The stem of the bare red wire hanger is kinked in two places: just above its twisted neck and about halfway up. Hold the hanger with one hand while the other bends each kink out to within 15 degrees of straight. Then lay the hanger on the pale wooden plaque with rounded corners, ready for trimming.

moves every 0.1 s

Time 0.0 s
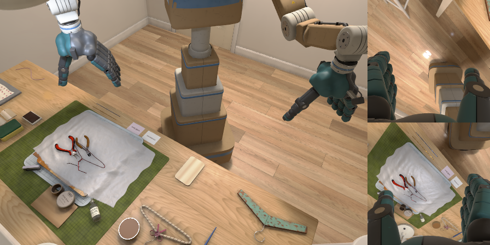C549 R416632418501600501598499520156t500404681i543593684m514593684r486593684l457593684e378575492 L611648392500600501402500480157t500597680i543407683m514407683r486407683l457407683e607609470

R500498503 L501498502t500499500i500501500m500501500r500501500l500501500
R500498501t500506500i500494500m500494500r500494500l500494500 L501492500t500494500i500506500m500506500r500506500l500506500
R500500498t500511500i500489500m500489500r500489500l500489500 L501490500t500488500i500512500m500512500r500512500l500512500
R500500498t500511500i500489500m500489500r500489500l500489500 L501493501t500488500i500512500m500512500r500512500l500512500
Rt500510499i500489500m500489500r500489500l500489500 Lt500489500i500511500m500511500r500511500l500511500
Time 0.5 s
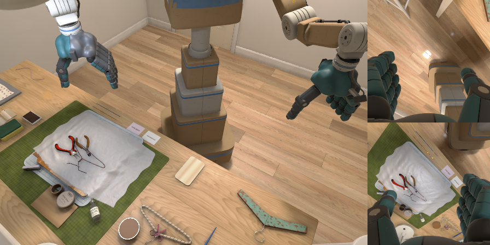C549 R416633417501600501598499520145t500412681i543584684m514584684r486584684l457584684e379578491 L611645391500600501402500480145t500588681i543417684m514417684r486417684l457417684e607607469

Rt500509499i500489500m500489500r500489500l500489500 Lt500490499i500511500m500511500r500511500l500511500
Rt500510499i500489499m500489499r500489499l500489499 Lt500490500i500511500m500511500r500511500l500511500
Rt500510499i500490499m500490499r500490499l500490499 Lt500490500i500511500m500511500r500511500l500511500
Rt500510500i500489500m500489500r500489500l500489500 Lt500490500i500511500m500511500r500511500l500511500
Rt500511500i500488500m500488500r500488500l500488500 Lt500490500i500511500m500511500r500511500l500511500
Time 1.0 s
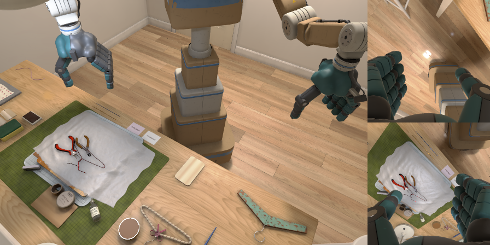C549 R416633417501600501598499520114t500427681i543567684m514567684r486567684l457567684e379578491 L612645392500600501402500480114t500573681i543434684m514434684r486434684l457434684e607607469

R500497504t500511500i500488500m500488500r500488500l500488500 Lt500490500i500511500m500511500r500511500l500511500
R500496504t500511500i500488500m500488500r500488500l500488500 Lt500490500i500511500m500511500r500511500l500511500
Rt500511500i500488500m500488500r500488500l500488500 Lt500490500i500511500m500511500r500511500l500511500
Rt500511500i500488500m500488500r500488500l500488500 Lt500490500i500511500m500511500r500511500l500511500
Rt500511500i500488500m500488500r500488500l500488500 Lt500490500i500512500m500512500r500512500l500512500
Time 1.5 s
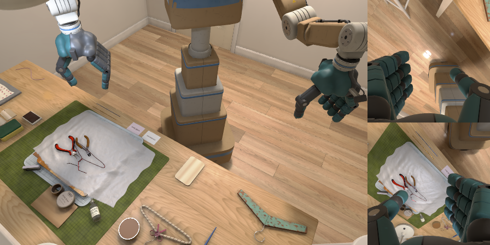C549 R416633418501600501598499520086t500439681i543551684m514551684r486551684l457551684e379577491 L611645392500600501402500480088t500562681i543448684m514448684r486448684l457448684e607607469

Rt500511500i500488500m500488500r500488500l500488500 Lt500490500i500512500m500512500r500512500l500512500
Rt500511500i500488500m500488500r500488500l500488500 Lt500489500i500512500m500512500r500512500l500512500
Rt500512500i500488500m500488500r500488500l500488500 Lt500489500i500513500m500513500r500513500l500513500
R501498501499499499500t500512500i500488500m500488500r500488500l500488500 Lt500489500i500513500m500513500r500513500l500513500
R502498500498498499500t500512500i500488500m500488500r500488500l500488500 Lt500488499i500513499m500513499r500513499l500513499
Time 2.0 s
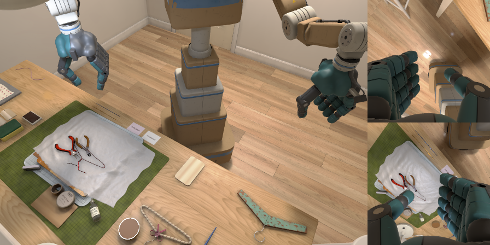C549 R416633417501600500598499521055t500453681i543533684m514533684r486533684l457533684e379577491 L611645391500600501402500480057t500549681i543466684m514466684r486466684l457466684e607607469

R504499498498497498500t500512500i500488500m500488500r500488500l500488500 Lt500488500i500513500m500513500r500513500l500513500
R505500496498496497500t500513500i500488500m500488500r500488500l500488500 Lt500487500i500512500m500512500r500512500l500512500
R506500494497496497500t500513500i500489500m500489500r500489500l500489500 Lt500488500i500505500m500505500r500505500l500505500
R508500493496495496500t500513500i500494500m500494500r500494500l500494500 Lt500487500i500505500m500505500r500505500l500505500
R510500492495494495500t500513500i500496500m500496500r500496500l500496500 Lt500487500
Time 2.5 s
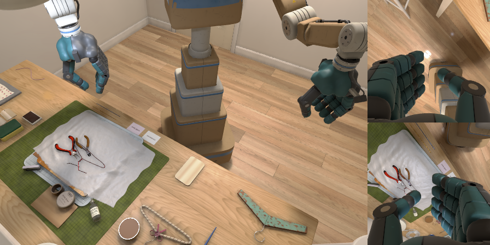C549 R419634413507600496596494529023t500469681i543517684m514517684r486517684l457517684e379579491 L611645391500600501402500480029t500534681i543480684m514480684r486480684l457480684e607607469

R510500490494493495500t500506500i500499500m500499500r500499500l500499500 Lt500494500i500501500m500501500r500501500l500501500
R511500489493492494500t500506498i500496499m500496499r500496499l500496499 Lt500494498i500503499m500503499r500503499l500503499
R513500487493491494500t500503500i500499500m500499500r500499500l500499500 Lt500497500i500501500m500501500r500501500l500501500
R514500486492491494500t500503499 Lt500497499
R515500486491490493500t500509497i500497499m500497499r500497499l500497499 Lt500492498i500503499m500503499r500503499l500503499
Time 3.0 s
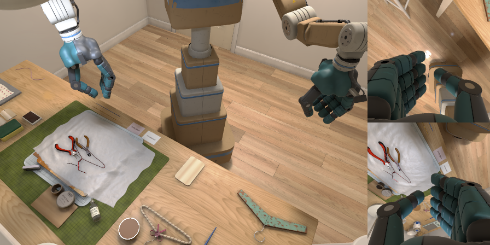C549 R426635406520597487589488544012t500477680i543515683m514515683r486515683l457515683e380582490 L611645392500600501402500480018t500525680i543482684m514482684r486482684l457482684e607607469

R515499486490489493500t500502500i500501500m500501500r500501500l500501500 Lt500498500i500499500m500499500r500499500l500499500
R516499485489489493500t500501500i500500499m500500499r500500499l500500499 Lt500498500i500500499m500500499r500500499l500500499
R517499485489489493500t500504498i500499499m500499499r500499499l500499499 Lt500495498i500501499m500501499r500501499l500501499
R518498485488489493500t500499500i500501500m500501500r500501500l500501500 Lt500501500i500499500m500499500r500499500l500499500
R519498486487489493500t500503499i500499500m500499500r500499500l500499500 Lt500497499i500501500m500501500r500501500l500501500
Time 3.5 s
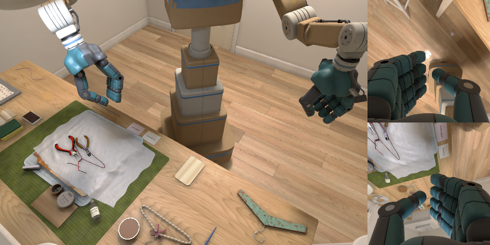C549 R437635395539588473574488567008t500481679i543514683m514514683r486514683l457514683e381588490 L611645391500600501402500480013t500521679i543483683m514483683r486483683l457483683e607607469

R519499487486488493500t500505499i500498500m500498500r500498500l500498500 Lt500495499i500502500m500502500r500502500l500502500
R519499488486488493500t500509497i500496499m500496499r500496499l500496499 Lt500493498i500503499m500503499r500503499l500503499
R519499489486488493500t500507497i500497499m500497499r500497499l500497499 Lt500494498
R520499491485489492500t500497502i500503501m500503501r500503501l500503501 Lt500503502i500497501m500497501r500497501l500497501
R519499492484490493500t500495503
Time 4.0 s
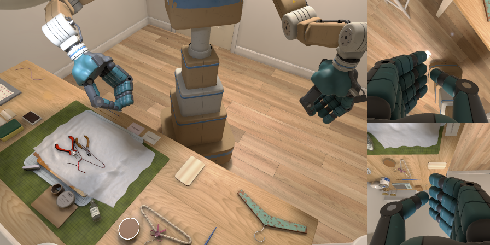C549 R448636388558572463555499583001t500486678i543513682m514513682r486513682l457513682e384595492 L611645391500600501402500480007t500517678i543484683m514484683r486484683l457484683e607607469

R518499494484490493500
R518500495483491493500
R516501496483493494500
R515501497483494494500
R513501498483495494500
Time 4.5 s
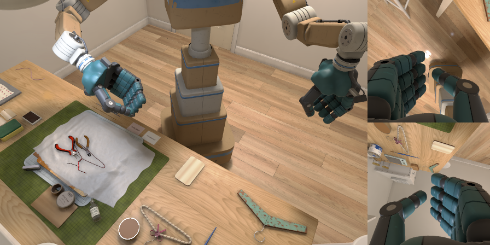C549 R456636385571553454544518588007t500482680i543515683m514515683r486515683l457515683e387605496 L612645392500600501402500480013t500521680i543482683m514482683r486482683l457482683e607607469

R511501498482496495500
R508502498482498496500
R505503498482501497500
R502504498482503497500
R499504497482505498500
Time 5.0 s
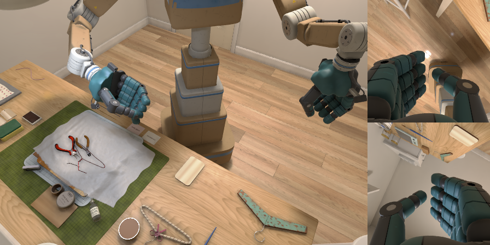C549 R460639382575527439546545577008t500482680i543515683m514515683r486515683l457515683e391616503 L611645392500600501402500480013t500521680i543482683m514482683r486482683l457482683e607607469

R495506495483508499500
R490507493483512499500
R484508488484516499500
R476508482488522497500
R470507475493528492500
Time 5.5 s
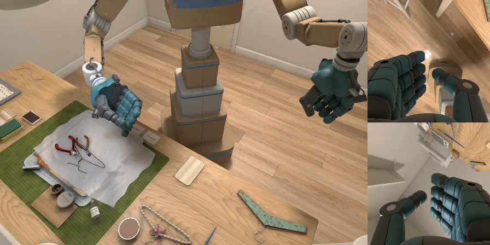C549 R452643375556506418564560548008t500482680i543515683m514515683r486515683l457515683e400629511 L611645392500600501402500480013t500521680i543482683m514482683r486482683l457482683e607607469

R469504470499530486500
R471500467504529479500
R474497467506528472500
R478496468506527467500
R482496470506526463500
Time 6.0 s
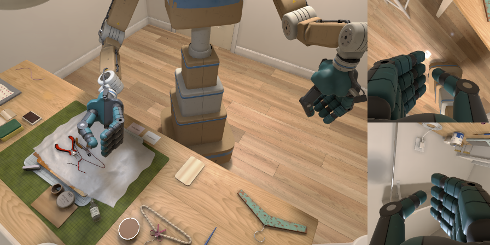C549 R435645354503503400599515503008t500482680i543515683m514515683r486515683l457515683e416639504 L611645391500600501402500480013t500521680i543482683m514482683r486482683l457482683e607607469

R486496474506524461500
R487497480505524462500
R486498487505524465500
R482499495504525468500
R475500504504526472500
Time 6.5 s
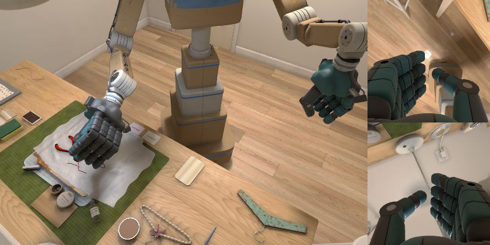C549 R425647347466525409579454458008t500482680i543515683m514515683r486516683l457516683e428641488 L612645391500600501402500480013t500521680i543482683m514482683r486482683l457482683e607607469

R466500513504526477500 L500499502
R458498521504527482500
R451495529504529486500
R447491536505529491500
R445487542507528495500
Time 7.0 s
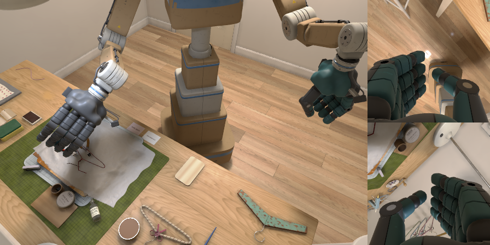C549 R399648362436547439533445424008t500482680i543516683m514516683r486516683l457516683e422634481 L611645391500600501402500480013t500521680i543482683m514482683r486482683l457482683e607607469

R445485547510527499500
R449486548518523502500
R461491541528513502500
R478497526533501500500
R492501512532492498500
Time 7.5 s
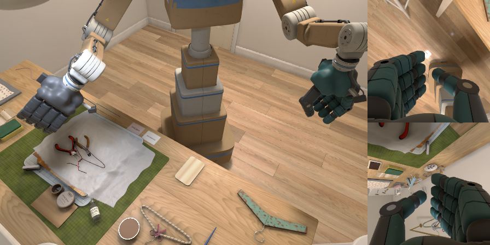C549 R378646381425563479516487402008t500482680i543516683m514516683r486516683l457516683e411623476 L611645391500600501402500480013t500521680i543482683m514482683r486482683l457482683e607607469

R500504503529487497500
R504505499527484496500
R507506498525482494500
R508506497523481493500
R509506497521481493500
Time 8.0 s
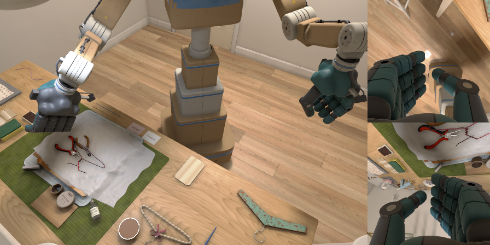C549 R382651380437577491549530418008t500482680i543516683m514516683r486516683l457516683e412617468 L611645391500600501402500480013t500521680i543482683m514482683r486482683l457482683e607607469

R511506496519480493500
R512505496518479493500
R512504497517479492500
R512503497516479492500
R512503498515479492500
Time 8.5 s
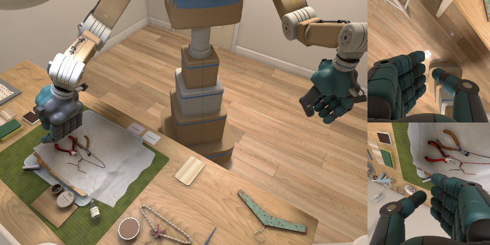C549 R388655378451587496580543458008t500482680i543516683m514516683r486516683l457516683e414614463 L611645391500600501402500480013t500521680i543482683m514482683r486482683l457482683e607607469

R513502498513480492500
R512501498512480492500
R512500498511480492500
R513500498510481492500
R513499498509481492500
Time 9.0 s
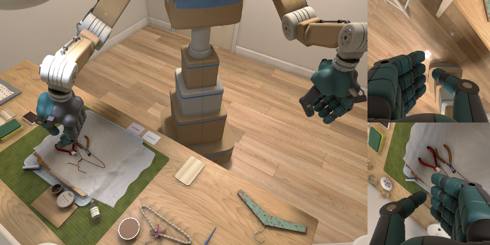C549 R395657376466594501594534502008t500482680i543516683m514516683r486516683l457516683e416610458 L611645391500600501402500480013t500521680i543482683m514482683r486482683l457482683e607607469

R513499498508481492500
R512498499507482492500
R512497499506483492500
R511497499505483493500
R511497499505484493500
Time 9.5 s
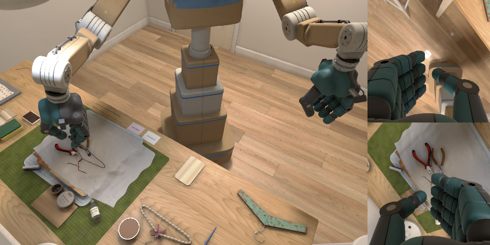C549 R402657374479598504591518538008t500482680i543516683m514516683r486516683l457516683e418607455 L611645391500600501402500480013t500521680i543482683m514482683r486482683l457482683e607607469

R511497500504485493500
R511497500503486494500
R510496500503487494500
R510496500502488494500
R509496500502488495500
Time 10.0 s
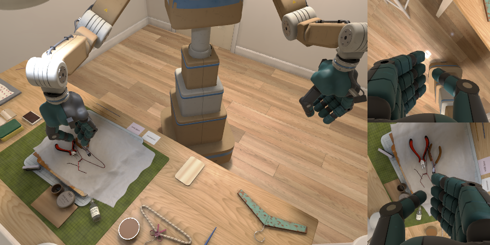C549 R407657373489599506579505561008t500482680i543516683m514516683r486516683l457516683e419604452 L611645391500600501402500480013t500521680i543482683m514482683r486482683l457482683e607607469

R508496500501489495500
R508496501501490495500
R506496501501491496500
R506496501501492496500
R506496501500494497500
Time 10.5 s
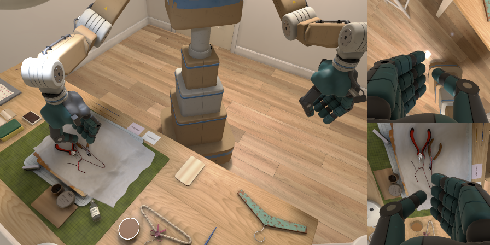C549 R411656373496600508567497574008t500482680i543516683m514516683r486516683l457516683e420602450 L611645391500600501402500480013t500521680i543482683m514482683r486482683l457482683e607607469

R505496501500495498500
R505496502500495498500
R504497502500496498500
R502497502500497498500
R502497501
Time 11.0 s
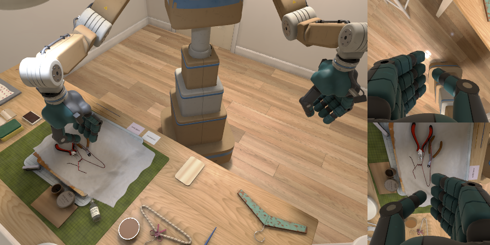C549 R412655372499600508560494580008t500482680i543516683m514516683r486516683l457516683e420601450 L611645391500600501402500480013t500521680i543482683m514482683r486482683l457482683e607607469

hold
hold
R501498503
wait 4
R502497502
hold
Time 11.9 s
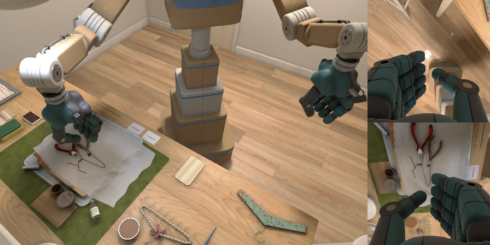C549 R413655372500600508560494580008t500482680i543516683m514516683r486516683l457516683e420601450 L611645391500600501402500480013t500521680i543482683m514482683r486482683l457482683e607607469

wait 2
R501499503 L501500502
R501504503e507503494 L501504502e498501496
R501511502e507510493 L501512502e498508496
R501518502e507516493 L501519501e498514496
R501522502e507518494 L501523501e498517496
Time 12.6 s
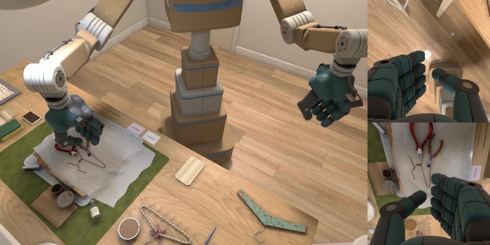C549 R413661372500600508560494580008t500482680i543516683m514516683r486516683l457516683e420606450 L612651391500600501402500480013t500521680i543482683m514482683r486482683l457482683e607613469

R501523502e507519494 L500524501e498518497
R501519502e506518494 L500522502e498517496
R501517503e506517494 L500521502e498516496
R501517503e506516494 L501521502e498515496
R501515502e506515493 L501519502500500501500e498514495
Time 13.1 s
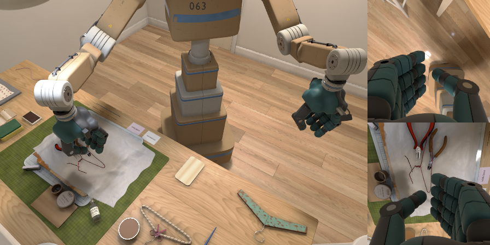C549 R413674372499600508560494580008t500482680i543516683m514516683r486516683l457516683e420618450 L611665391500600501402500480013t500521680i543482683m514482683r486482683l457482683e607625470

R501515502e506516493 L501519502501500501500e498514495
R501516502e505517493 L501520502e498515495
R501517502e505517494 L500521502e497517495
R501517502e505517493 L500521502500500500500e497517495
R501516502e505517494 L500521502501500500500e498516495
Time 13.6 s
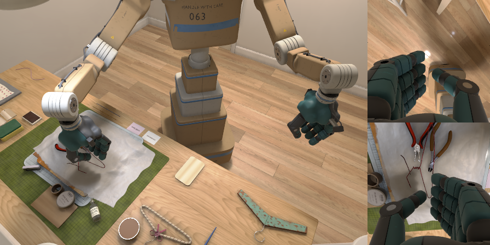C549 R413683372500600508560494580008t500482680i543516683m514516683r486516683l457516683e419629450 L611676391499600502402500480013t500521680i543482683m514482683r486482683l457482683e607637469

R501512502e504517493 L501518502e498515494
R501506502e504511493 L501510502e499510494
hold
hold
R500497502
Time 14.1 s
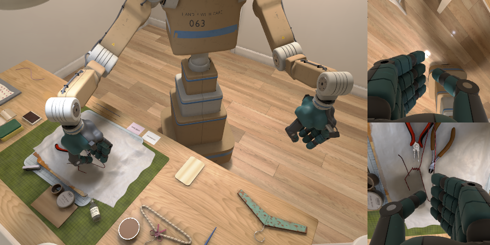C549 R413688372499600508560494580008t500482680i543516683m514516683r486516683l457516683e418635450 L612682392499600503402500480013t500521680i543482683m514482683r486482683l457482683e607643469

L500500502
R501499502
R501500502
R501501503
R501502503
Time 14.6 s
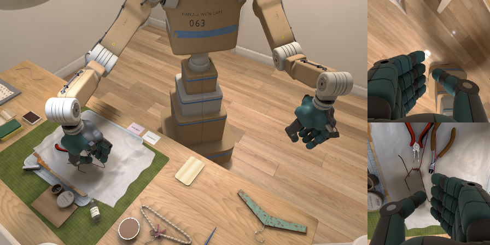C549 R413688372500600508560494580008t500482680i543516683m514516683r486516683l457516683e418635450 L611682392499600503402500480013t500521680i543482683m514482683r486482683l457482683e607643469

R500503502
R500504502500500501500
R501503502
R501503502501500500500
R500503503
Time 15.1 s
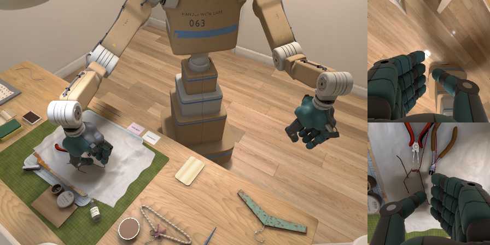C549 R413692373499600509560494580008t500482680i543516683m514516683r486516683l457516683e419636450 L611682392499600503402500480013t500521680i543482683m514482683r486482683l457482683e607643469

R500503503
R500503503
R500502502500501501500
hold
R501499502
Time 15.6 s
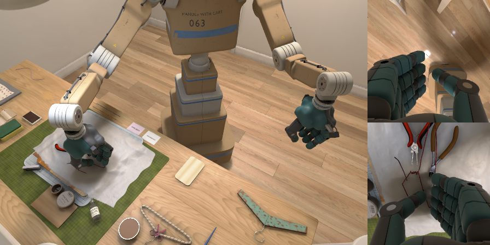C549 R412694373499600509561493579008t500482680i543516683m514516683r486516683l457516683e420637450 L611682392499600503402500480013t500521680i543482683m514482683r486482683l457482683e607643469

R501499502
R501500502
hold
R501499502
R501499502
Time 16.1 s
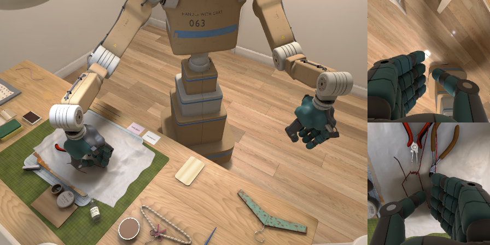C549 R412695373498600509561494579008t500482680i543516683m514516683r486516683l457516683e420637450 L611683392499600503402500480013t500521680i543482683m514482683r486482683l457482683e607643469

R501500502
hold
R500499503
R500499503
R501500502
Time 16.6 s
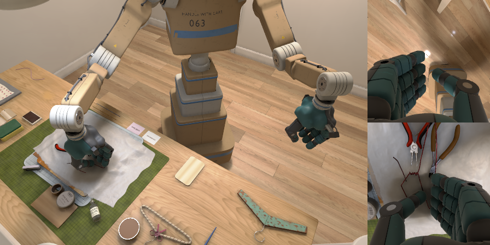C549 R412696373498600509561494579008t500482680i543516683m514516683r486516683l457516683e420637450 L611682392499600503402500480013t500521680i543482683m514482683r486482683l457482683e607643469

R501500502
R501498502
hold
hold
hold
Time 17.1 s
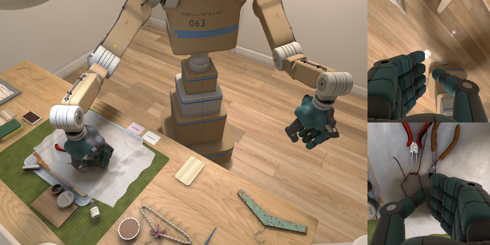C549 R412696373499600509561493579008t500482680i543516683m514516683r486516683l457515683e420637450 L611683392499600503402500480013t500521680i543482683m514482683r486482683l457482683e607643469

hold
Rl500501500
Rt500503500i500497500m500497500r500497500l500497500
Rt500504500i500495500m500495500r500495500l500495500
hold
Rt500504500i500495500m500495500r500495500l500495500
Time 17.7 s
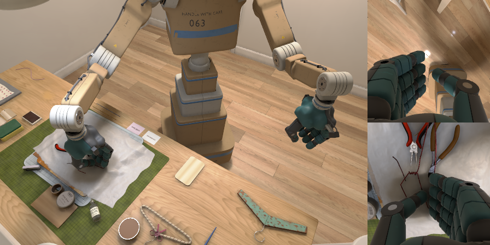C549 R412696373499600509561493579001t500484680i543512683m514512683r486512683l457512683e420637450 L611682392499600503402500480013t500521680i543482683m514482683r486482683l457482683e607643469

Rt500504500i500499500m500495500r500495500l500495500
Rt500499500i500501500m500495500r500499500l500495500
Rm500494500l500494500
Rr500501500
Rm500494500l500494500
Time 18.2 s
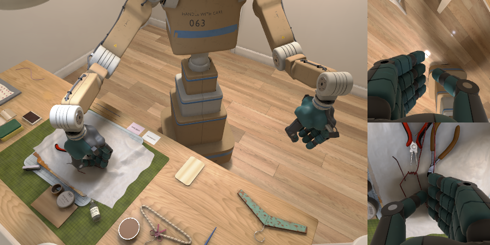C549 R412695373499600509561493579000t500484680i543509684m514509684r486509684l457509684e420637450 L611683392499600503402500480013t500521680i543482683m514482683r486482683l457482683e607643469

Rt500501500i500499500m500499500r500499500l500499500
Rt500504499i500498499m500498499r500498499l500498499
Rt500505498
Ri500497499m500497499r500497499l500497499
hold
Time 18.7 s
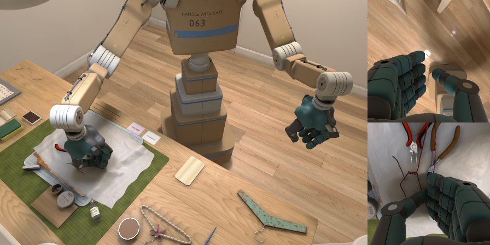C549 R412695373499600509561493579000t500484680i543509684m514509684r486509684l457509684e420637450 L611683392499600503402500480013t500521680i543482683m514482683r486482683l457482683e607643469

hold
hold
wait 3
R500498502
hold
R501497502
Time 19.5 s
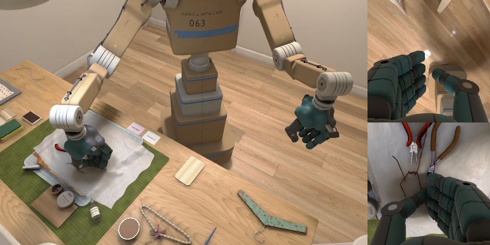C549 R412695373499600509561493579000t500484680i543508684m514508684r486508684l457508684e420637450 L611683392499600503402500480013t500521680i543482683m514482683r486482683l457482683e607643469

R501496502
R501493501
R501489501
R501486501
R501486501
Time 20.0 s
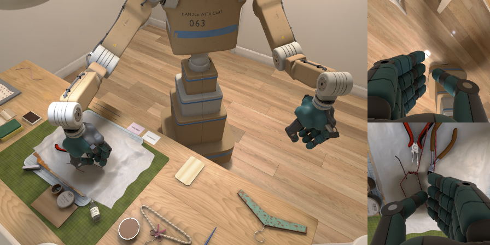C549 R412691373498600509561494579000t500484680i543508684m514508684r486508684l457508684e419636450 L611682392499600503402500480013t500521680i543482683m514482683r486482683l457482683e607643469

R501491501
hold
R501498502
hold
R501497502 L500498502
R501493502e506493495 L500494502e498490496
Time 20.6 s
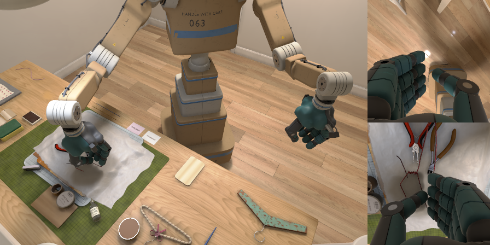C549 R413690372498600509561494579000t500484680i543508684m514508684r486508684l457508684e419635449 L611682392499600503402500480013t500521680i543482683m514482683r486482683l457482683e607643469

R501486502e506485495 L501487502e497483497
R500479502e507478495 L501479502e497475497
R501475502e507474494 L501475502e497471496
R501473502e507474494 L501473502e497470495
R501475502e507475494 L501476501e497472496
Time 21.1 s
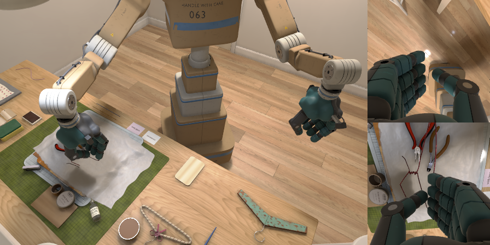C549 R413680372499600509561494579000t500484680i543508684m514508684r486508684l457508684e420625449 L611672392499600503402500480013t500521680i543482683m514482683r486482683l457482683e607632469

R501478502e507476494 L500479501e497474496
R501479502e507477494 L500480501e496475497
R501479502e507477494 L500479502e497475497
R501479502e507477495 L501479502e497475497
R501479502e507477494 L501480502e497475497
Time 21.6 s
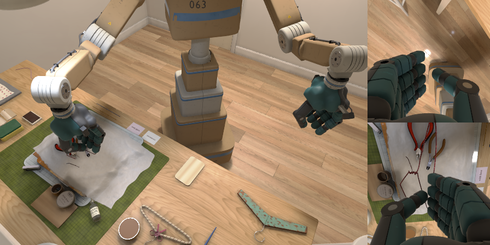C549 R412668372498600509561494579000t500484680i543508684m514508684r486508684l457508684e420614449 L611660392499600503402500480013t500521680i543482683m514482683r486482683l457482683e607621469

R501480502e507477494 L501482502e497475497
R501480502e507477494 L500481502e497475497
R501480503e507477494 L500480502e497475496
R501481503e507477494 L501482502e497475497
R501486502e508479494 L501488502e496477497
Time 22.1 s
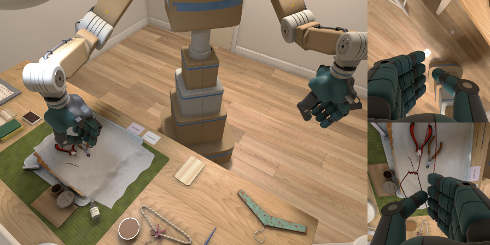C549 R412658372498600509561494579000t500484680i543508684m514508684r486508684l457508684e421604449 L611650392499600503402500480013t500521680i543482683m514482683r486482683l457482683e607610469

hold
hold
hold
hold
hold
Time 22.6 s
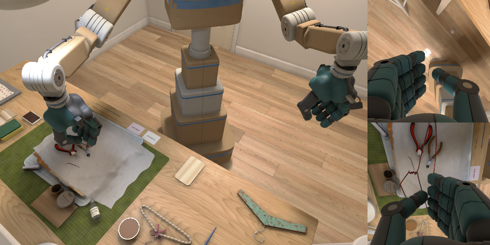C549 R413658372498600509561494579000t500484680i543508684m514508684r486508684l457508684e421602449 L611650392499600503402500480013t500521680i543482683m514482683r486482683l457482683e606608469

R506495505 L496495502498503502500
R512493508500500499500 L491494501496506504500
R517492510499499496500 L488494500495508505500
R520490511499498493500 L486493500494510506500
R523489513500497488500 L485492501494510506500
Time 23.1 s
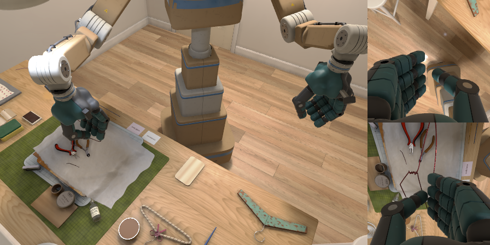C549 R421655376506599509558490581000t500484680i543508684m514508684r486508684l457508684e419605453 L605648391491600495401491495014t500521680i543482683m514482683r486482683l457482683e607611472

R526488514499496484500 L486492502494510506500
R527488515499496482500 L485492502494510507500
R528488515499496482500 L485491503494510506500
R527487514499495482500 L486491503494510506500
R528488514500495482500 L485490503494510506500
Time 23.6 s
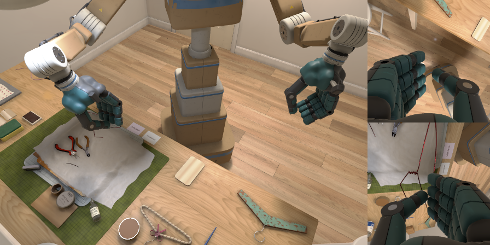C549 R436649384536593509545474585000t500484680i543508684m514508684r486508684l457508684e411606459 L596644391479597486403481516014t500521680i543482683m514482683r486482683l457482683e608615475

R527488514500496482500 L486490505494510505500
R528488515499496481500 L485490506493510505500
R527488515499496481500 L485489506493510506500
R527488514499496482500 L485489507494510506500
R528489513499496482500 L486488508494511505500
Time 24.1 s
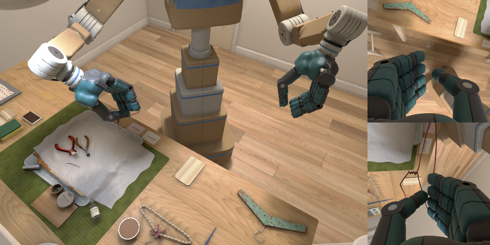C549 R451644392563576513528462588000t500484680i543508684m514508684r486508684l457508684e407608465 L587638393467592479410476537014t500521680i543482683m514482683r486482683l457482683e609619478

R528489513499495482500 L486489508493511505500
R528489514499495482500 L485489509493510505500
R528489515499496482500 L485488510493510505500
R528490514499496483500 L485487511493510504500
R528489514499496483500 L486487512493510504500
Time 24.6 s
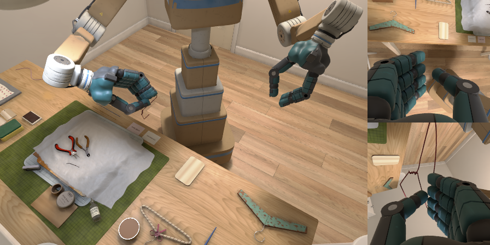C549 R465639399582555518509457590000t500484680i543508684m514508684r486508684l457508684e407614469 L579633397457587475420476555014t500521680i543482683m514482683r486482683l457482683e610623482

R528489514499496482500 L486487512494511505500
R528490514499495482500 L486488513494511505500
R529490514499495483500 L486487514493510504500
R529490514499496483500 L487487515493510504500
R529490514499496483500 L487487516493510504500
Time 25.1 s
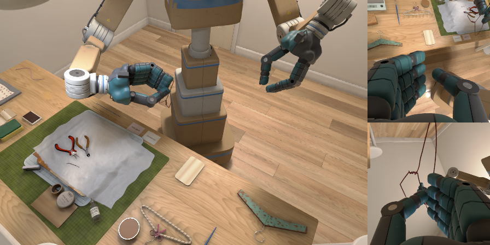C549 R481633406593525525487459590000t500484680i543508684m514508684r486508684l457508684e413622473 L570626404446579473434480573014t500521680i543482683m514482683r486482683l457482683e611626486

R529490514499496483500 L487487517493510504500
R529490514499495483500 L487487517493511504500
R529490514499495483500 L487487518493511504500
R532489514499496485500 L487487519493510504500
R535488516500497488500 L486488519493510504500
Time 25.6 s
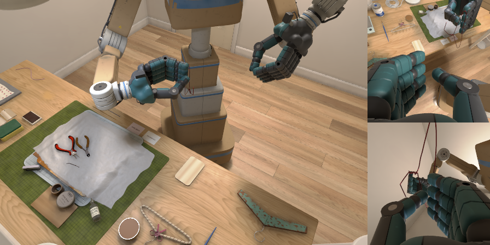C549 R499627415594493533466468589000t500484680i543508684m514508684r486508684l457508684e425632475 L561619414435571474453489587014t500521680i543482683m514482683r486482683l457482683e612629490

R540486519500498493500 L481492520492511504500
R542485521 L476498519493510503500
R537487518 L473506511495508503500
R530489514 L474512503497505502500
R523493509 L480513499498503501500
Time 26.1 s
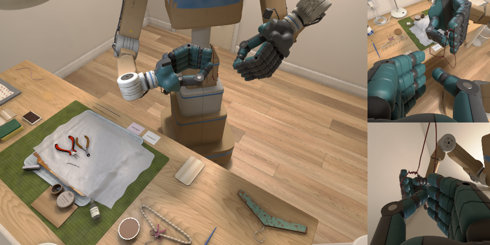C549 R518621424593489534464469588000t500485680i543508684m514508684r486508684l457508684e436640480 L548622419428565476466497594014t500521680i543482683m514482683r486482683l457482683e600635493

R516496507 L487510498
R509498504 L495505499
R503498502
L501498502
hold
hold
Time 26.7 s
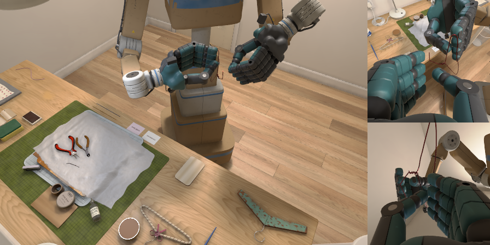C549 R521621425593490534464469588000t500485680i543508684m514508684r486508684l457508684e439642481 L545624418428565477467497594014t500521680i543482683m514482683r486482683l457482683e595637494

hold
L501497502
R501499501 L501497503
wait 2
L501498501
hold
L497500500
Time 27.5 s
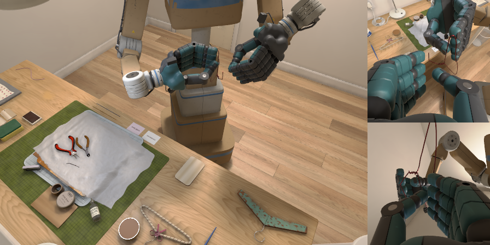C549 R521621425593490534464469588000t500485680i543508684m514508684r486508684l457508684e439642481 L545623418428565477467497594014t500521680i543482683m514482683r486482683l457482683e595637494

L489503498
L482504496
L479503495
L481501495
L485500496
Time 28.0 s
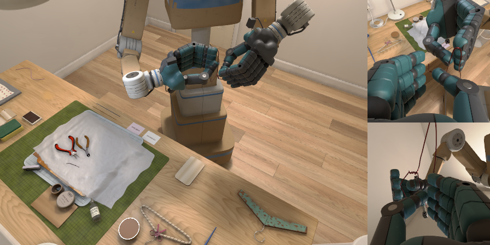C549 R521621425593490534464469588000t500485680i543508684m514508684r486508684l457508684e439642481 L536626415428565477467497594014t500521680i543482683m514482683r486482683l457482683e584638492

L490500498
L494500500
L497499501
L499498501
hold
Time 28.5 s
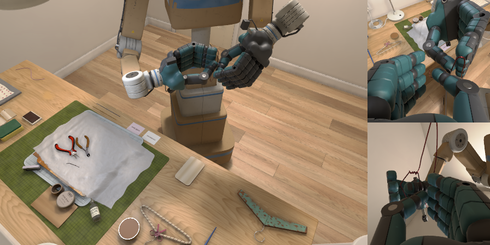C549 R521621425593490534464469588000t500485679i543508684m514508684r486508684l457508684e439642481 L533626414428565477467497594014t500521680i543482683m514482683r486482683l457482683e580637492

hold
Lt500495500i500505500m500505500r500505500l500505500
hold
L500498502500500500500i500505500m500505500r500505500l500505500
Lt500495500i500505500m500505500r500505500l500505500
Lt500495500i500505500m500505500r500505500l500505500
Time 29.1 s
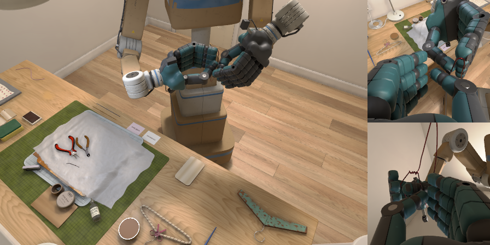C549 R521621425593490534464469588000t500485679i543508684m514508684r486508684l457508684e439642481 L533626414428565477467497594004t500516680i543487683m514487683r486487683l457487683e579637492

Lt500495500i500505500m500505500r500505500l500505500
Lt500499500i500500499m500500499r500500499l500500499
Lt500498499i500500499m500500499r500500499l500500499
hold
Lt500497498i500501500m500501500r500501500l500501500
Lt500497499
L501498500503500501500t500495498i500502500m500502500r500502500l500502500
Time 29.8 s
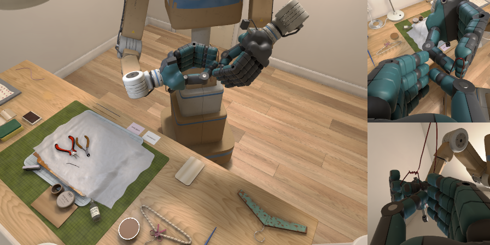C549 R521621425593490534464469588000t500485679i543508684m514508684r486508684l457508684e439642481 L533626414428565477467497594000t500514680i543490683m514490683r486490683l457490683e579637492

L501498499509499503500t500494498i500503500m500503500r500503500l500503500
L502498498513499505500
L502497498515499505500i500502499m500502499r500502499l500502499
L502497499516498505500
L501498499515498505500
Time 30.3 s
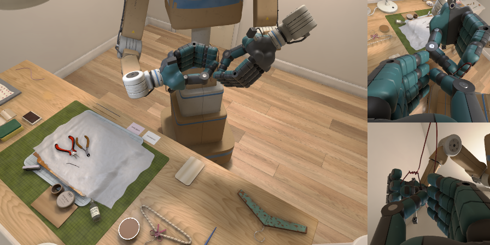C549 R521621425593490534464469588000t500485679i543508684m514508684r486508684l457508684e439642481 L533626413423563491466472590000t500514680i543491683m514491683r486490683l457491683e586633486

L502499499515498505500
L502499498515498506500
L502499498515498506500
L502500498515498505500
L502500499515498505500
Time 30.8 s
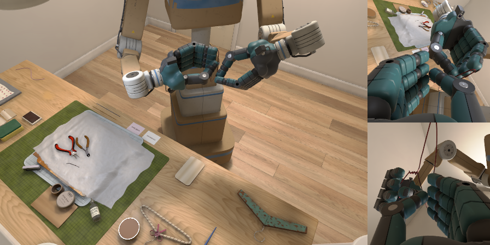C549 R521621425593490534464469588000t500485679i543508684m514508684r486508684l457508684e439642481 L533627411417555506468444576000t500514680i543490683m514490683r486490683l457490683e590628481

L502500499515498505500
L502501499515498505500
L502501499516498505500
L503501499515498505500
L502501500515498505500
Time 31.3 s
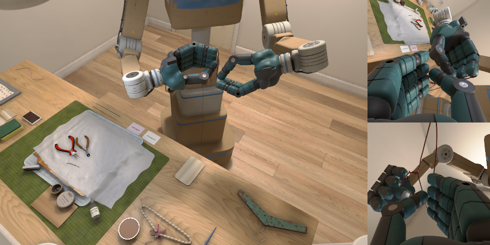C549 R521621425593490534464469588000t500485679i543508684m514507684r486508684l457508684e439642481 L534628410411543518473421555000t500514680i543490683m514490683r486490683l457490683e593624478

L502500500512499504500
L501499501506500502500
L501498502501500500500
L501498502497500499500
L501498502495500499500
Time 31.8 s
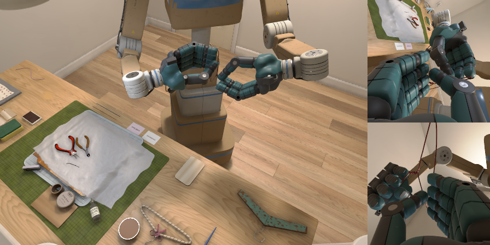C549 R521621425593490534464469588000t500485680i543507684m514507684r486507684l457507684e439642481 L534628410410538521476415547000t500514680i543490683m514490683r486490683l457490683e593623477

L500498502495500498500
L501498501496500498500t500497499i500501500m500501500r500501500l500501500
L501498501t500500499i500501500m500501500r500500501l500501500
L501498502499500500500t500501500i500499500m500499500r500499500l500499500
L501498502t500502500i500498500m500498500r500498500l500498500
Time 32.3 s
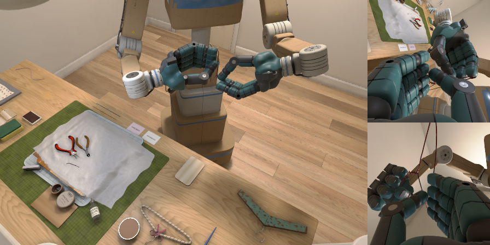C549 R521621425593490534464469588000t500485680i543507684m514507684r486507684l457507684e439642481 L534628410411542519473419553000t500514680i543490683m514490683r486490683l457490683e593624478

Lt500503500i500497500m500497500r500497500l500497500
Lt500503500i500496500m500496500r500496500l500496500
Lt500507500i500493500m500493500r500493500l500493500
hold
hold
hold
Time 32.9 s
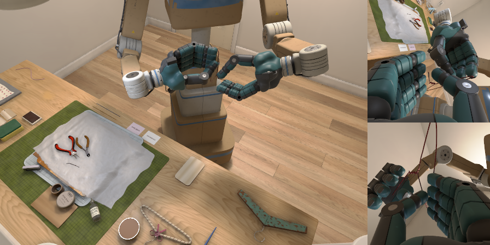C549 R521621425593490534464469588000t500485680i543507684m514507684r486507684l457507684e439642481 L534628410411542519473419553013t500521680i543482683m514482683r486482683l457482683e593624478

L500500504i500499500m500499500r500499500l500499500
L499503507501500501500
L498506511
L498507512501500501500
L499507512
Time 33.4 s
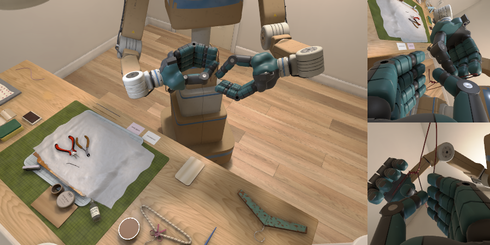C549 R521621425593490534464469588000t500485680i543507684m514507684r486507684l457507684e439642481 L533631413411540519474418551015t500522680i543481683m514481683r486481683l457481683e592627481

L499507511501500501500
L499505509
L499502505
hold
hold
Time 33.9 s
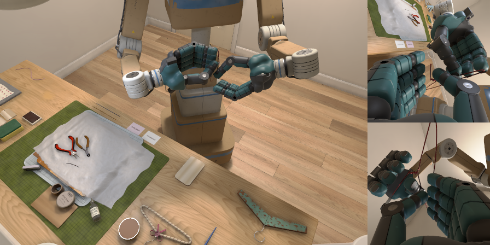C549 R521621425593490534464469588000t500485680i543507684m514507684r486507684l457507684e439642481 L532634416410539519475418551015t500522680i543481683m514481683r486481683l457481683e591630484

L501498502t500495500i500505500m500505500r500505500l500505500
hold
Li500505500m500505500r500505500l500505500
Lt500495500i500505500m500505500r500505500l500505500
Lt500495500i500505500m500505500r500505500l500505500
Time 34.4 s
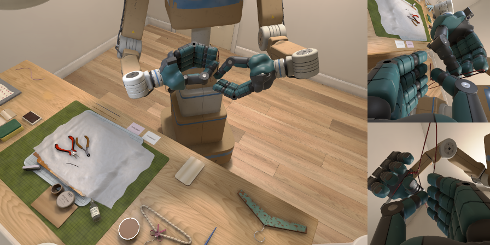C549 R521621425593490534464469588000t500485680i543507684m514507684r486507684l457507684e439642481 L532634416410539519475418551006t500518680i543486683m514486683r486486683l457486683e591630484

Lt500495500i500505500m500505500r500505500l500505500
Lt500499500i500499500m500499500r500499500l500499500
Lt500497499i500499500m500499500r500499500l500499500
Lt500495497i500500499m500500499r500500499l500500499
Lt500494497
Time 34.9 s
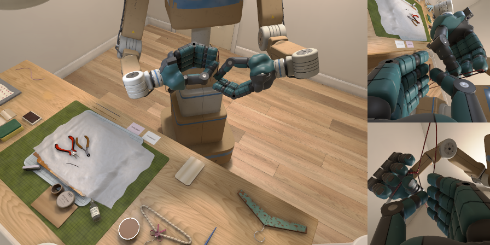C549 R521621425593490534464469588000t500485680i543507684m514507684r486507684l457507684e439642481 L532634416410539519475418551000t500515680i543489683m514489683r486489683l457489683e591630484

Lt500493497i500503499m500503499r500503499l500503499
hold
hold
Lt500496499
Lt500500499i500497500m500497500r500497500l500497500
Lt500506501i500493501m500493501r500493501l500493501
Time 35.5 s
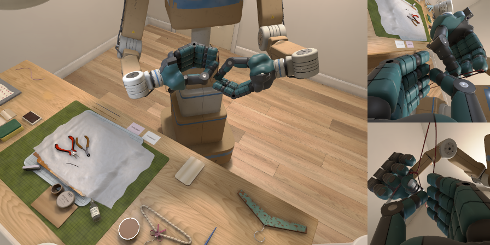C549 R521621425593490534464469588000t500485680i543507683m514507683r486507683l457507683e439642481 L532634416410539519475418551000t500514680i543490683m514490683r486490683l457490683e591630484

Lt500507501i500491501m500491501r500491501l500491501
Lt500507501
Lt500506500
Lt500503500
Lt500501500
L501498502
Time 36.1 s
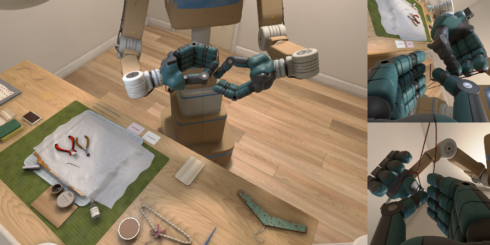C549 R521621425593490534464469588000t500485680i543507683m514507683r486507683l457507683e439642481 L532634416410539519475418551014t500521680i543482684m514482684r486482684l457482684e591630484

L503497502501500500500
Lt500495500i500505500m500505500r500505500l500505500
L502497501
Lt500495500i500505500m500505500r500505500l500505500
Lt500495500i500505500m500505500r500505500l500505500
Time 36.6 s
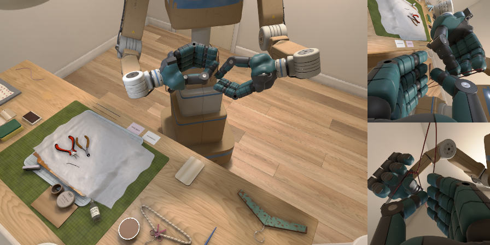C549 R521621425593490534464469588000t500485680i543507683m514507683r486507683l457507683e439642481 L533633416410539520475417550005t500517680i543487684m514487684r486487684l457487684e591630483

Lt500495500i500505500m500505500r500505500l500505500
Lt500495500i500505500m500505500r500505500l500505500
Lt500498499i500500499m500500499r500500499l500500499
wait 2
Lt500496499i500502500m500502500r500502500l500502500
Lt500496499
Lt500497499i500501500m500501500r500501500l500501500
Lt500501499i500497500m500497500r500497500l500497500
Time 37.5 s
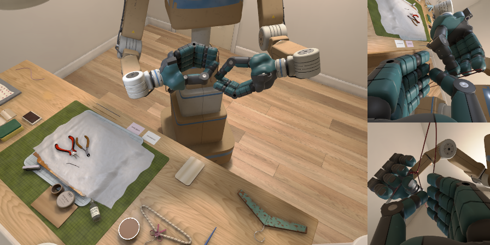C549 R521621425593490534464469588000t500485680i543507683m514507683r486507683l457507683e439642481 L533633416410539520475417550000t500515680i543491683m514491683r486491683l457491683e591630483

Lt500505500i500493500m500493500r500493500l500493500
Lt500506500i500492500m500492500r500492500l500492500
Lt500506500
hold
Lt500502500
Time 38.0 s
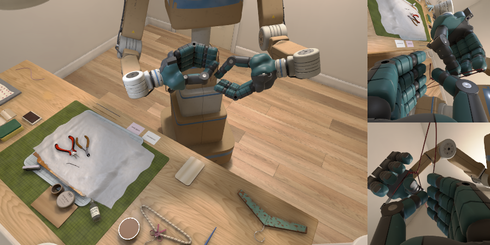C549 R521621425593490534464469588000t500485680i543507683m514507683r486507683l457507683e439642481 L533633416410539520475417550012t500521680i543483683m514483683r486483683l457483683e591630483

hold
L500499502
hold
L500499502t500495500i500504500m500504500r500504500l500504500
hold
hold
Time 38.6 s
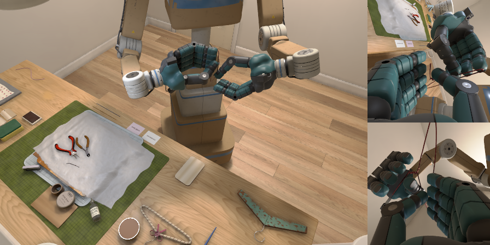C549 R521621425593490534464469588000t500485680i543507683m514507683r486507683l457507683e439642481 L533634416410539520475417550008t500519680i543485683m514485683r486485683l457485683e591630484

L500498502499500499500t500495500i500504500m500504500r500504500l500504500
Lt500495500i500504500m500504500r500504500l500504500
Lt500495500
Lt500501500i500504500m500504500r500504500l500504500
Lt500499499i500499500m500499500r500499500l500499500
Lt500497498i500499500m500499500r500499500l500499500
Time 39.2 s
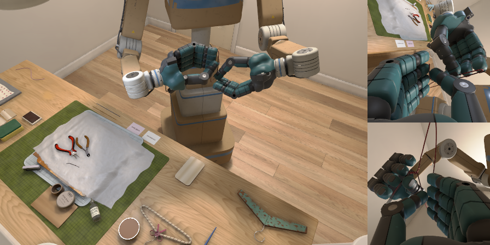C549 R521621425593490534464469588000t500485680i543507683m514507683r486507683l457507683e439642481 L533634417411540520474418550000t500515680i543490683m514490683r486490683l457490683e591630484

Lt500497499
Lt500496499i500501500m500501500r500501500l500501500
Li500501500m500501500r500501500l500501500
hold
L502499501503500501500t500495498i500501500m500501500r500501500l500501500
L502501501509499504500t500493497
L502502500514499505500i500501499m500501499r500501499l500501499
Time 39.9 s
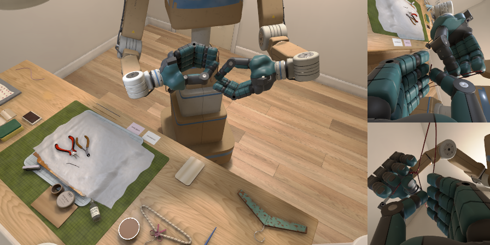C549 R521621425593490534464469588000t500484680i543507683m514507683r486507683l457507683e439642481 L533634416409535522477412542000t500514680i543490683m514490683r486490683l457490683e591629483

L502503500516499505500
L502503500516498505500t500494498r500501499
R500498502 L502503501516498505500i500501500m500501500l500501500
L503502501515498505500
L503502501515498505500
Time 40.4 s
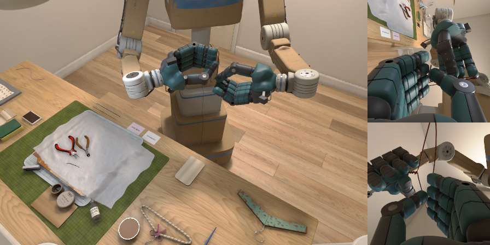C549 R521621425593490534464469588000t500484680i543507683m514507683r486507683l457507683e439642481 L533635416406519528485403517000t500513680i543490683m514490683r486490683l457490683e592627481

L502503501516498505500
L502503502516498505500
L502503502516498505500
L502503503516498505500
L501503503515498505500
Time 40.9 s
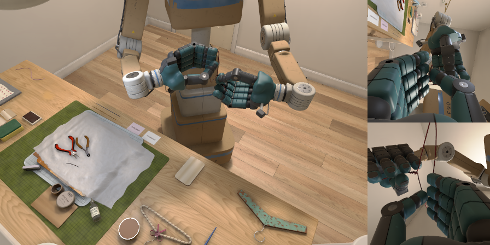C549 R521621425593490534464469588000t500484680i543507683m514507683r486507683l457507683e439642481 L533637416404501528495401486000t500513680i543490683m514490683r486490683l457490683e592627481

L501503503515499505500
L502502503513499504500
hold
hold
L501498502498500499500
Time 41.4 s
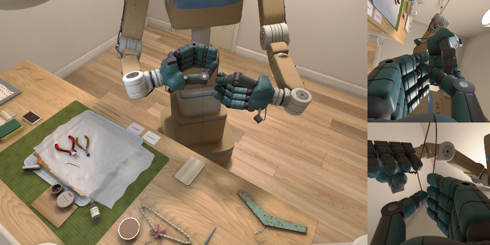C549 R521621425593490534464469588000t500484680i543507683m514507683r486507683l457507683e439642481 L533638416404491526501405470000t500513680i543490683m514490683r486490683l457490683e591628481

L501498502496500498500
L501498502494500498500
L501498502495501499500t500497499i500501500m500501500r500501500l500501500
Lt500499500i500499500m500499500r500499500l500499500
L502498502499500500500t500501500
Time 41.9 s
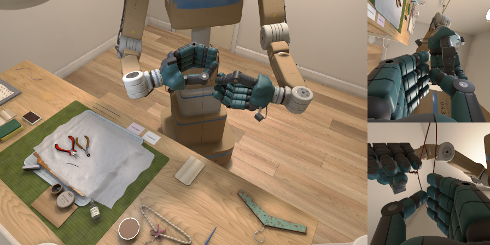C549 R521621425593490534464469588000t500484680i543507683m514507683r486507683l457507683e439642481 L533638416404496527498403477000t500513680i543490683m514490683r486490683l457490683e592627480

Lt500502500i500498500m500498500r500498500l500498500
Lt500503500i500497500m500497500r500497500l500497500
Lt500503500i500496500m500496500r500496500l500496500
Lt500509499i500492500m500492500r500492500l500492500
Lt500513499i500490500m500490500r500490500l500490500
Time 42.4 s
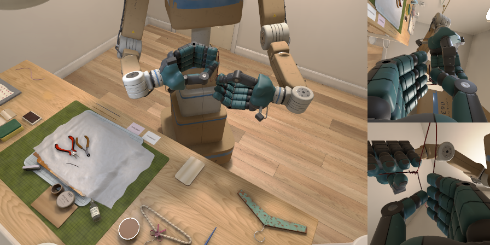C549 R521621425593490534464469588000t500485680i543507683m514507683r486507683l457507683e439642481 L533638416404496527498403477009t500518680i543484683m514484683r486484683l457484683e592627481

Lt500510500
hold
hold
Lt500501500
L500498502
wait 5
L501498503
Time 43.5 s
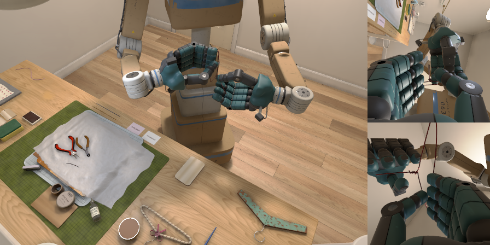C549 R521621425593490534464469588000t500485680i543507683m514507683r486507683l457507683e439642481 L533638416404496527498403477023t500526680i543477683m514477683r486477683l457477683e592627481

hold
hold
hold
L508496506t500506500i500494500m500494500r500494500l500494500
R500499501 L517494511t500504500i500496500m500496500r500496500l500496500
R498501499499500501500 L525492516t500509500i500491500m500491500r500491500l500491500
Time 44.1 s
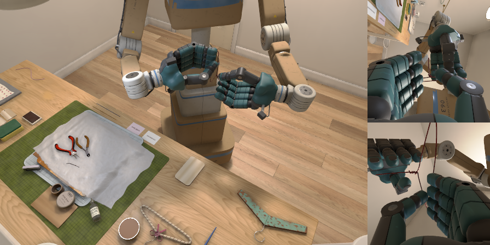C549 R521621425593490534464469588000t500485680i543507683m514507683r486507683l457507683e439642481 L537637418404496527498403477029t500529680i543474683m514474683r486474683l457474683e594629483

R495503496499501502500 L528490521t500512500i500488500m500488500r500488500l500488500
R494506493498501506500 L529489523t500516500i500484500m500484500r500484500l500484500
R495510490496500509500 L528488525t500516500i500485500m500485500r500485500l500485500
R496514486494500513500 L527488525
R497518483492500516500 L527488525t500508500
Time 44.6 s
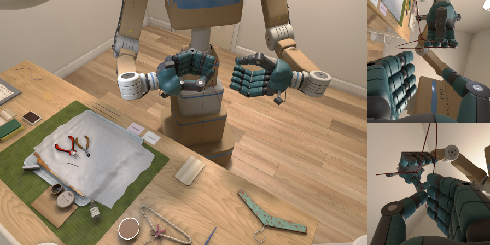C549 R518627419594504534469470590000t500485680i543507683m514507683r486507683l457507683e436638476 L552632431404497526497403478063t500545680i543456683m514456683r486456683l457456683e604636496

R497519482492500517500 L525488524
R498520482492500518500 L521489521
R499520482492500518500 L516491517
R500520483492500518500 L512494512
R500520483492501517500 L506496506
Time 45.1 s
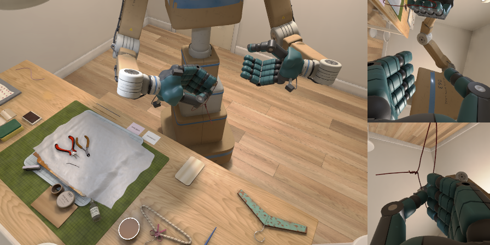C549 R517640408586539532476476594000t500485680i543507683m514507683r486507683l457507683e440633466 L562628441404496526498403478069t500549680i543455683m514455683r486455683l457455683e612638505

R500520483492501517500
R500521483492500518500
R500521483492500518500
R500521484492501517500
R501520485491501517500
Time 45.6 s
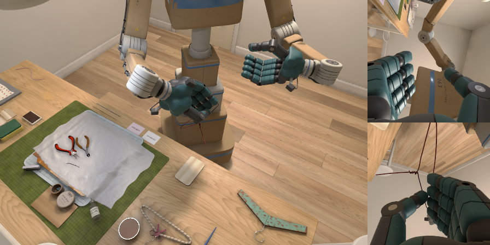C549 R517653398569568523483485597000t500485680i543507683m514507683r486507683l457507683e449630460 L562627441404496527498403477069t500549680i543455683m514455683r486455683l457455683e612638505

R501520484491500518500
R502522484492500518500
R502522485492500518500
R501522485492500518500
R502522485491501517500
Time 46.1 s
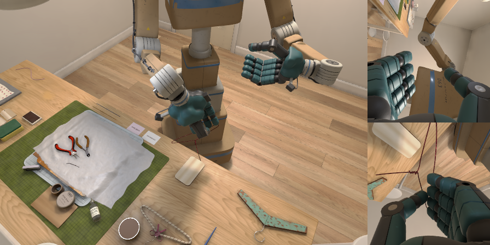C549 R518666389546588512485494599000t500485680i543507683m514507683r486507683l457507683e463629457 L562627441404496527498403477069t500549680i543455683m514455683r486455683l457455683e612638505

R502524486491501517500
R501524486491500517500
R501524486491500517500
R502525488491500518500
R502526489492500517500
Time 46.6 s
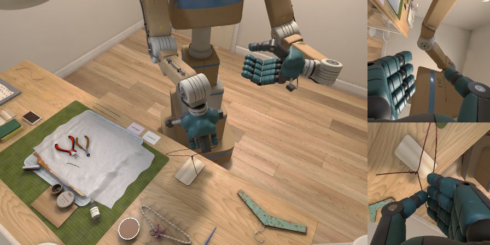C549 R518682379512599496485506599000t500485680i543507683m514507683r486507683l457507683e479628459 L562627441404496527498403477069t500549680i543455683m514455683r486455683l457455683e612638505

R501527491494501510500
R499526493497501504500
R498520496
R499513499
R499506501
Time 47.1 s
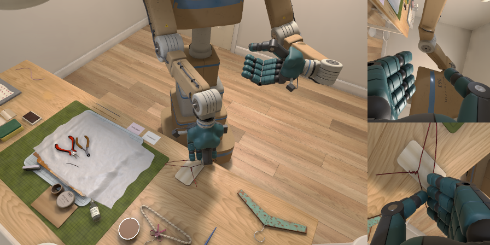C549 R518694375502600491485509598000t500485680i543507683m514507683r486507683l457507683e484626458 L563627441404496527498403477069t500549680i543455683m514455683r486455683l457455683e612638505

hold
hold
R499499502
hold
hold
L498498501
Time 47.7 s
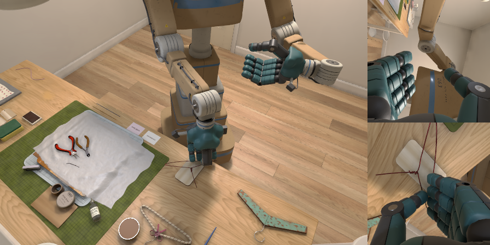C549 R518695375502600490485510598000t500485680i543507683m514507683r486507683l457507683e484627459 L563627441404496527498403477069t500549680i543455683m514455683r486455683l457455683e612638505

L497499500
hold
hold
hold
R499498501
R499500500
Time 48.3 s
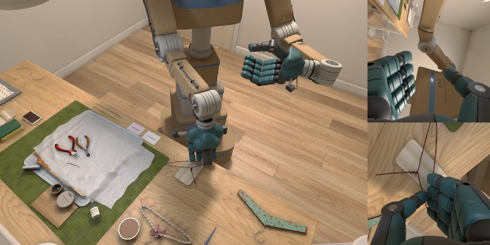C549 R518695375502600490485510598000t500485680i543507683m514507683r486507683l457507683e484627459 L562628440404496527498403477069t500549680i543455683m514455683r486455683l457455683e612638505

R498501499
R498502499
R498502500
R498502500
R498501499
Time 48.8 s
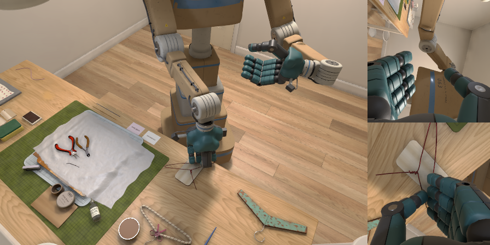C549 R518697374502600490485510598000t500485680i543507683m514507683r486507683l457507683e484625457 L562628440404496527498403477069t500549680i543455683m514455683r486455683l457455683e612638505

R499501499
R499501500
R499502501
R499501501
R499501502
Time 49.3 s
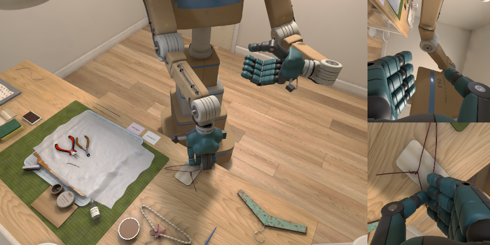C549 R518699373502600490485510598000t500485680i543507683m514507683r486507683l457507683e484624456 L562628440404496527498403477069t500549680i543455683m514455683r486455683l457455683e612638505

R498501502
R498501502
R499498502
hold
hold
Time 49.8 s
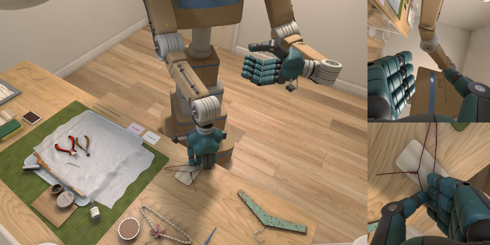C549 R518699373502600490485510598000t500485680i543507683m514507683r486507683l457507683e484624456 L562628440404496527498403477069t500549680i543455683m514455683r486455683l457455683e612638505

hold
hold
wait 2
Ri500500499m500500499r500500499l500500499
Rt500500499i500504500m500504500r500504500l500504500
Rt500495500i500507500m500507500r500507500l500510500
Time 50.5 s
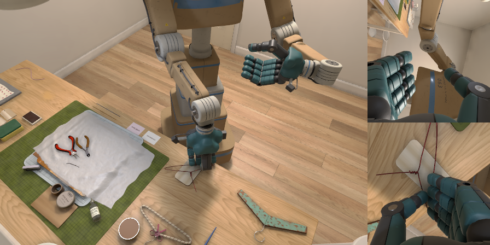C549 R518699373502600490485510598000t500486679i543508683m514508683r486508683l457508683e484624456 L562628440404496527498403477069t500549680i543455683m514455683r486455683l457455683e612638505

Rt500491501i500512501m500512501r500512501l500513501
Ri500508500m500511500r500511500
Ri500509500
Ri500507500m500504500r500504500l500504500
hold
R499498503
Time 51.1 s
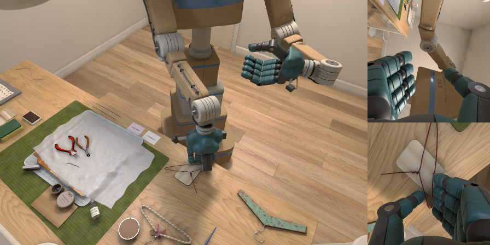C549 R518699373502600490485510598017t500477680i543520683m514520683r486520683l457520683e484624456 L562628440404496527498403477069t500549680i543455683m514455683r486455683l457455683e612638505

R499495503i500504500
R499488502t500496500i500507500m500503500r500503500l500503500
R499477501t500491500i500510500m500509500r500509500l500509500
R499466501t500496500i500503500m500503500r500503500l500503500
R499456501t500493500i500506500m500506500r500506500l500506500
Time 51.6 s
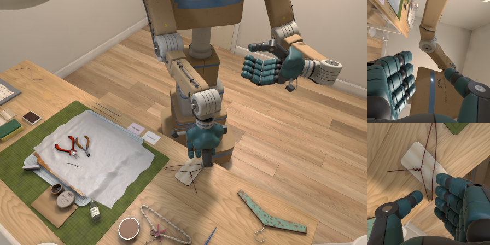C549 R518693374502599490485510598027t500473680i543526683m514526683r486526683l457526683e483625457 L562628440404496527498403477069t500549680i543455683m514455683r486455683l457455683e612638505

R499452501t500489500i500509500m500509500r500509500l500509500
R499458501t500484500i500514500m500514500r500514500l500514500
R499468501t500481500i500517500m500517500r500517500l500517500
R499482500
hold
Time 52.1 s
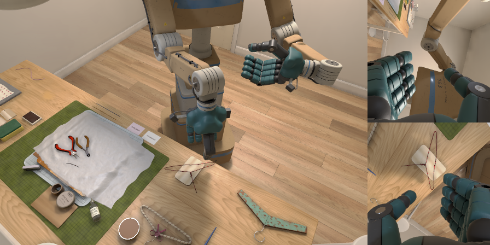C549 R518672374503599490485510598057t500458681i543541684m514541684r486541684l457541684e483623455 L562628440404496527498403477069t500549680i543455683m514455683r486455683l457455683e612638505

hold
hold
R499498502
hold
hold
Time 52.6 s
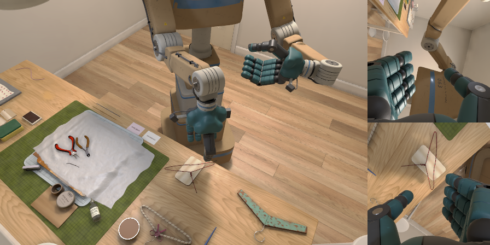C549 R518672374502600490485510598068t500451680i543546683m514546683r486546683l457546683e483623454 L562628440404496527498403477069t500549680i543455683m514455683r486455683l457455683e612638505

hold
hold
hold
hold
hold
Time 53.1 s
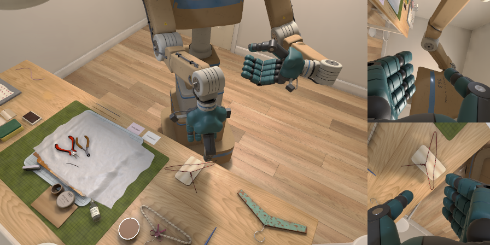C549 R518672374502600490485510598069t500451680i543546683m514546683r486546683l457546683e483623454 L562628440404496527498403477069t500549680i543455683m514455683r486455683l457455683e612638505

done
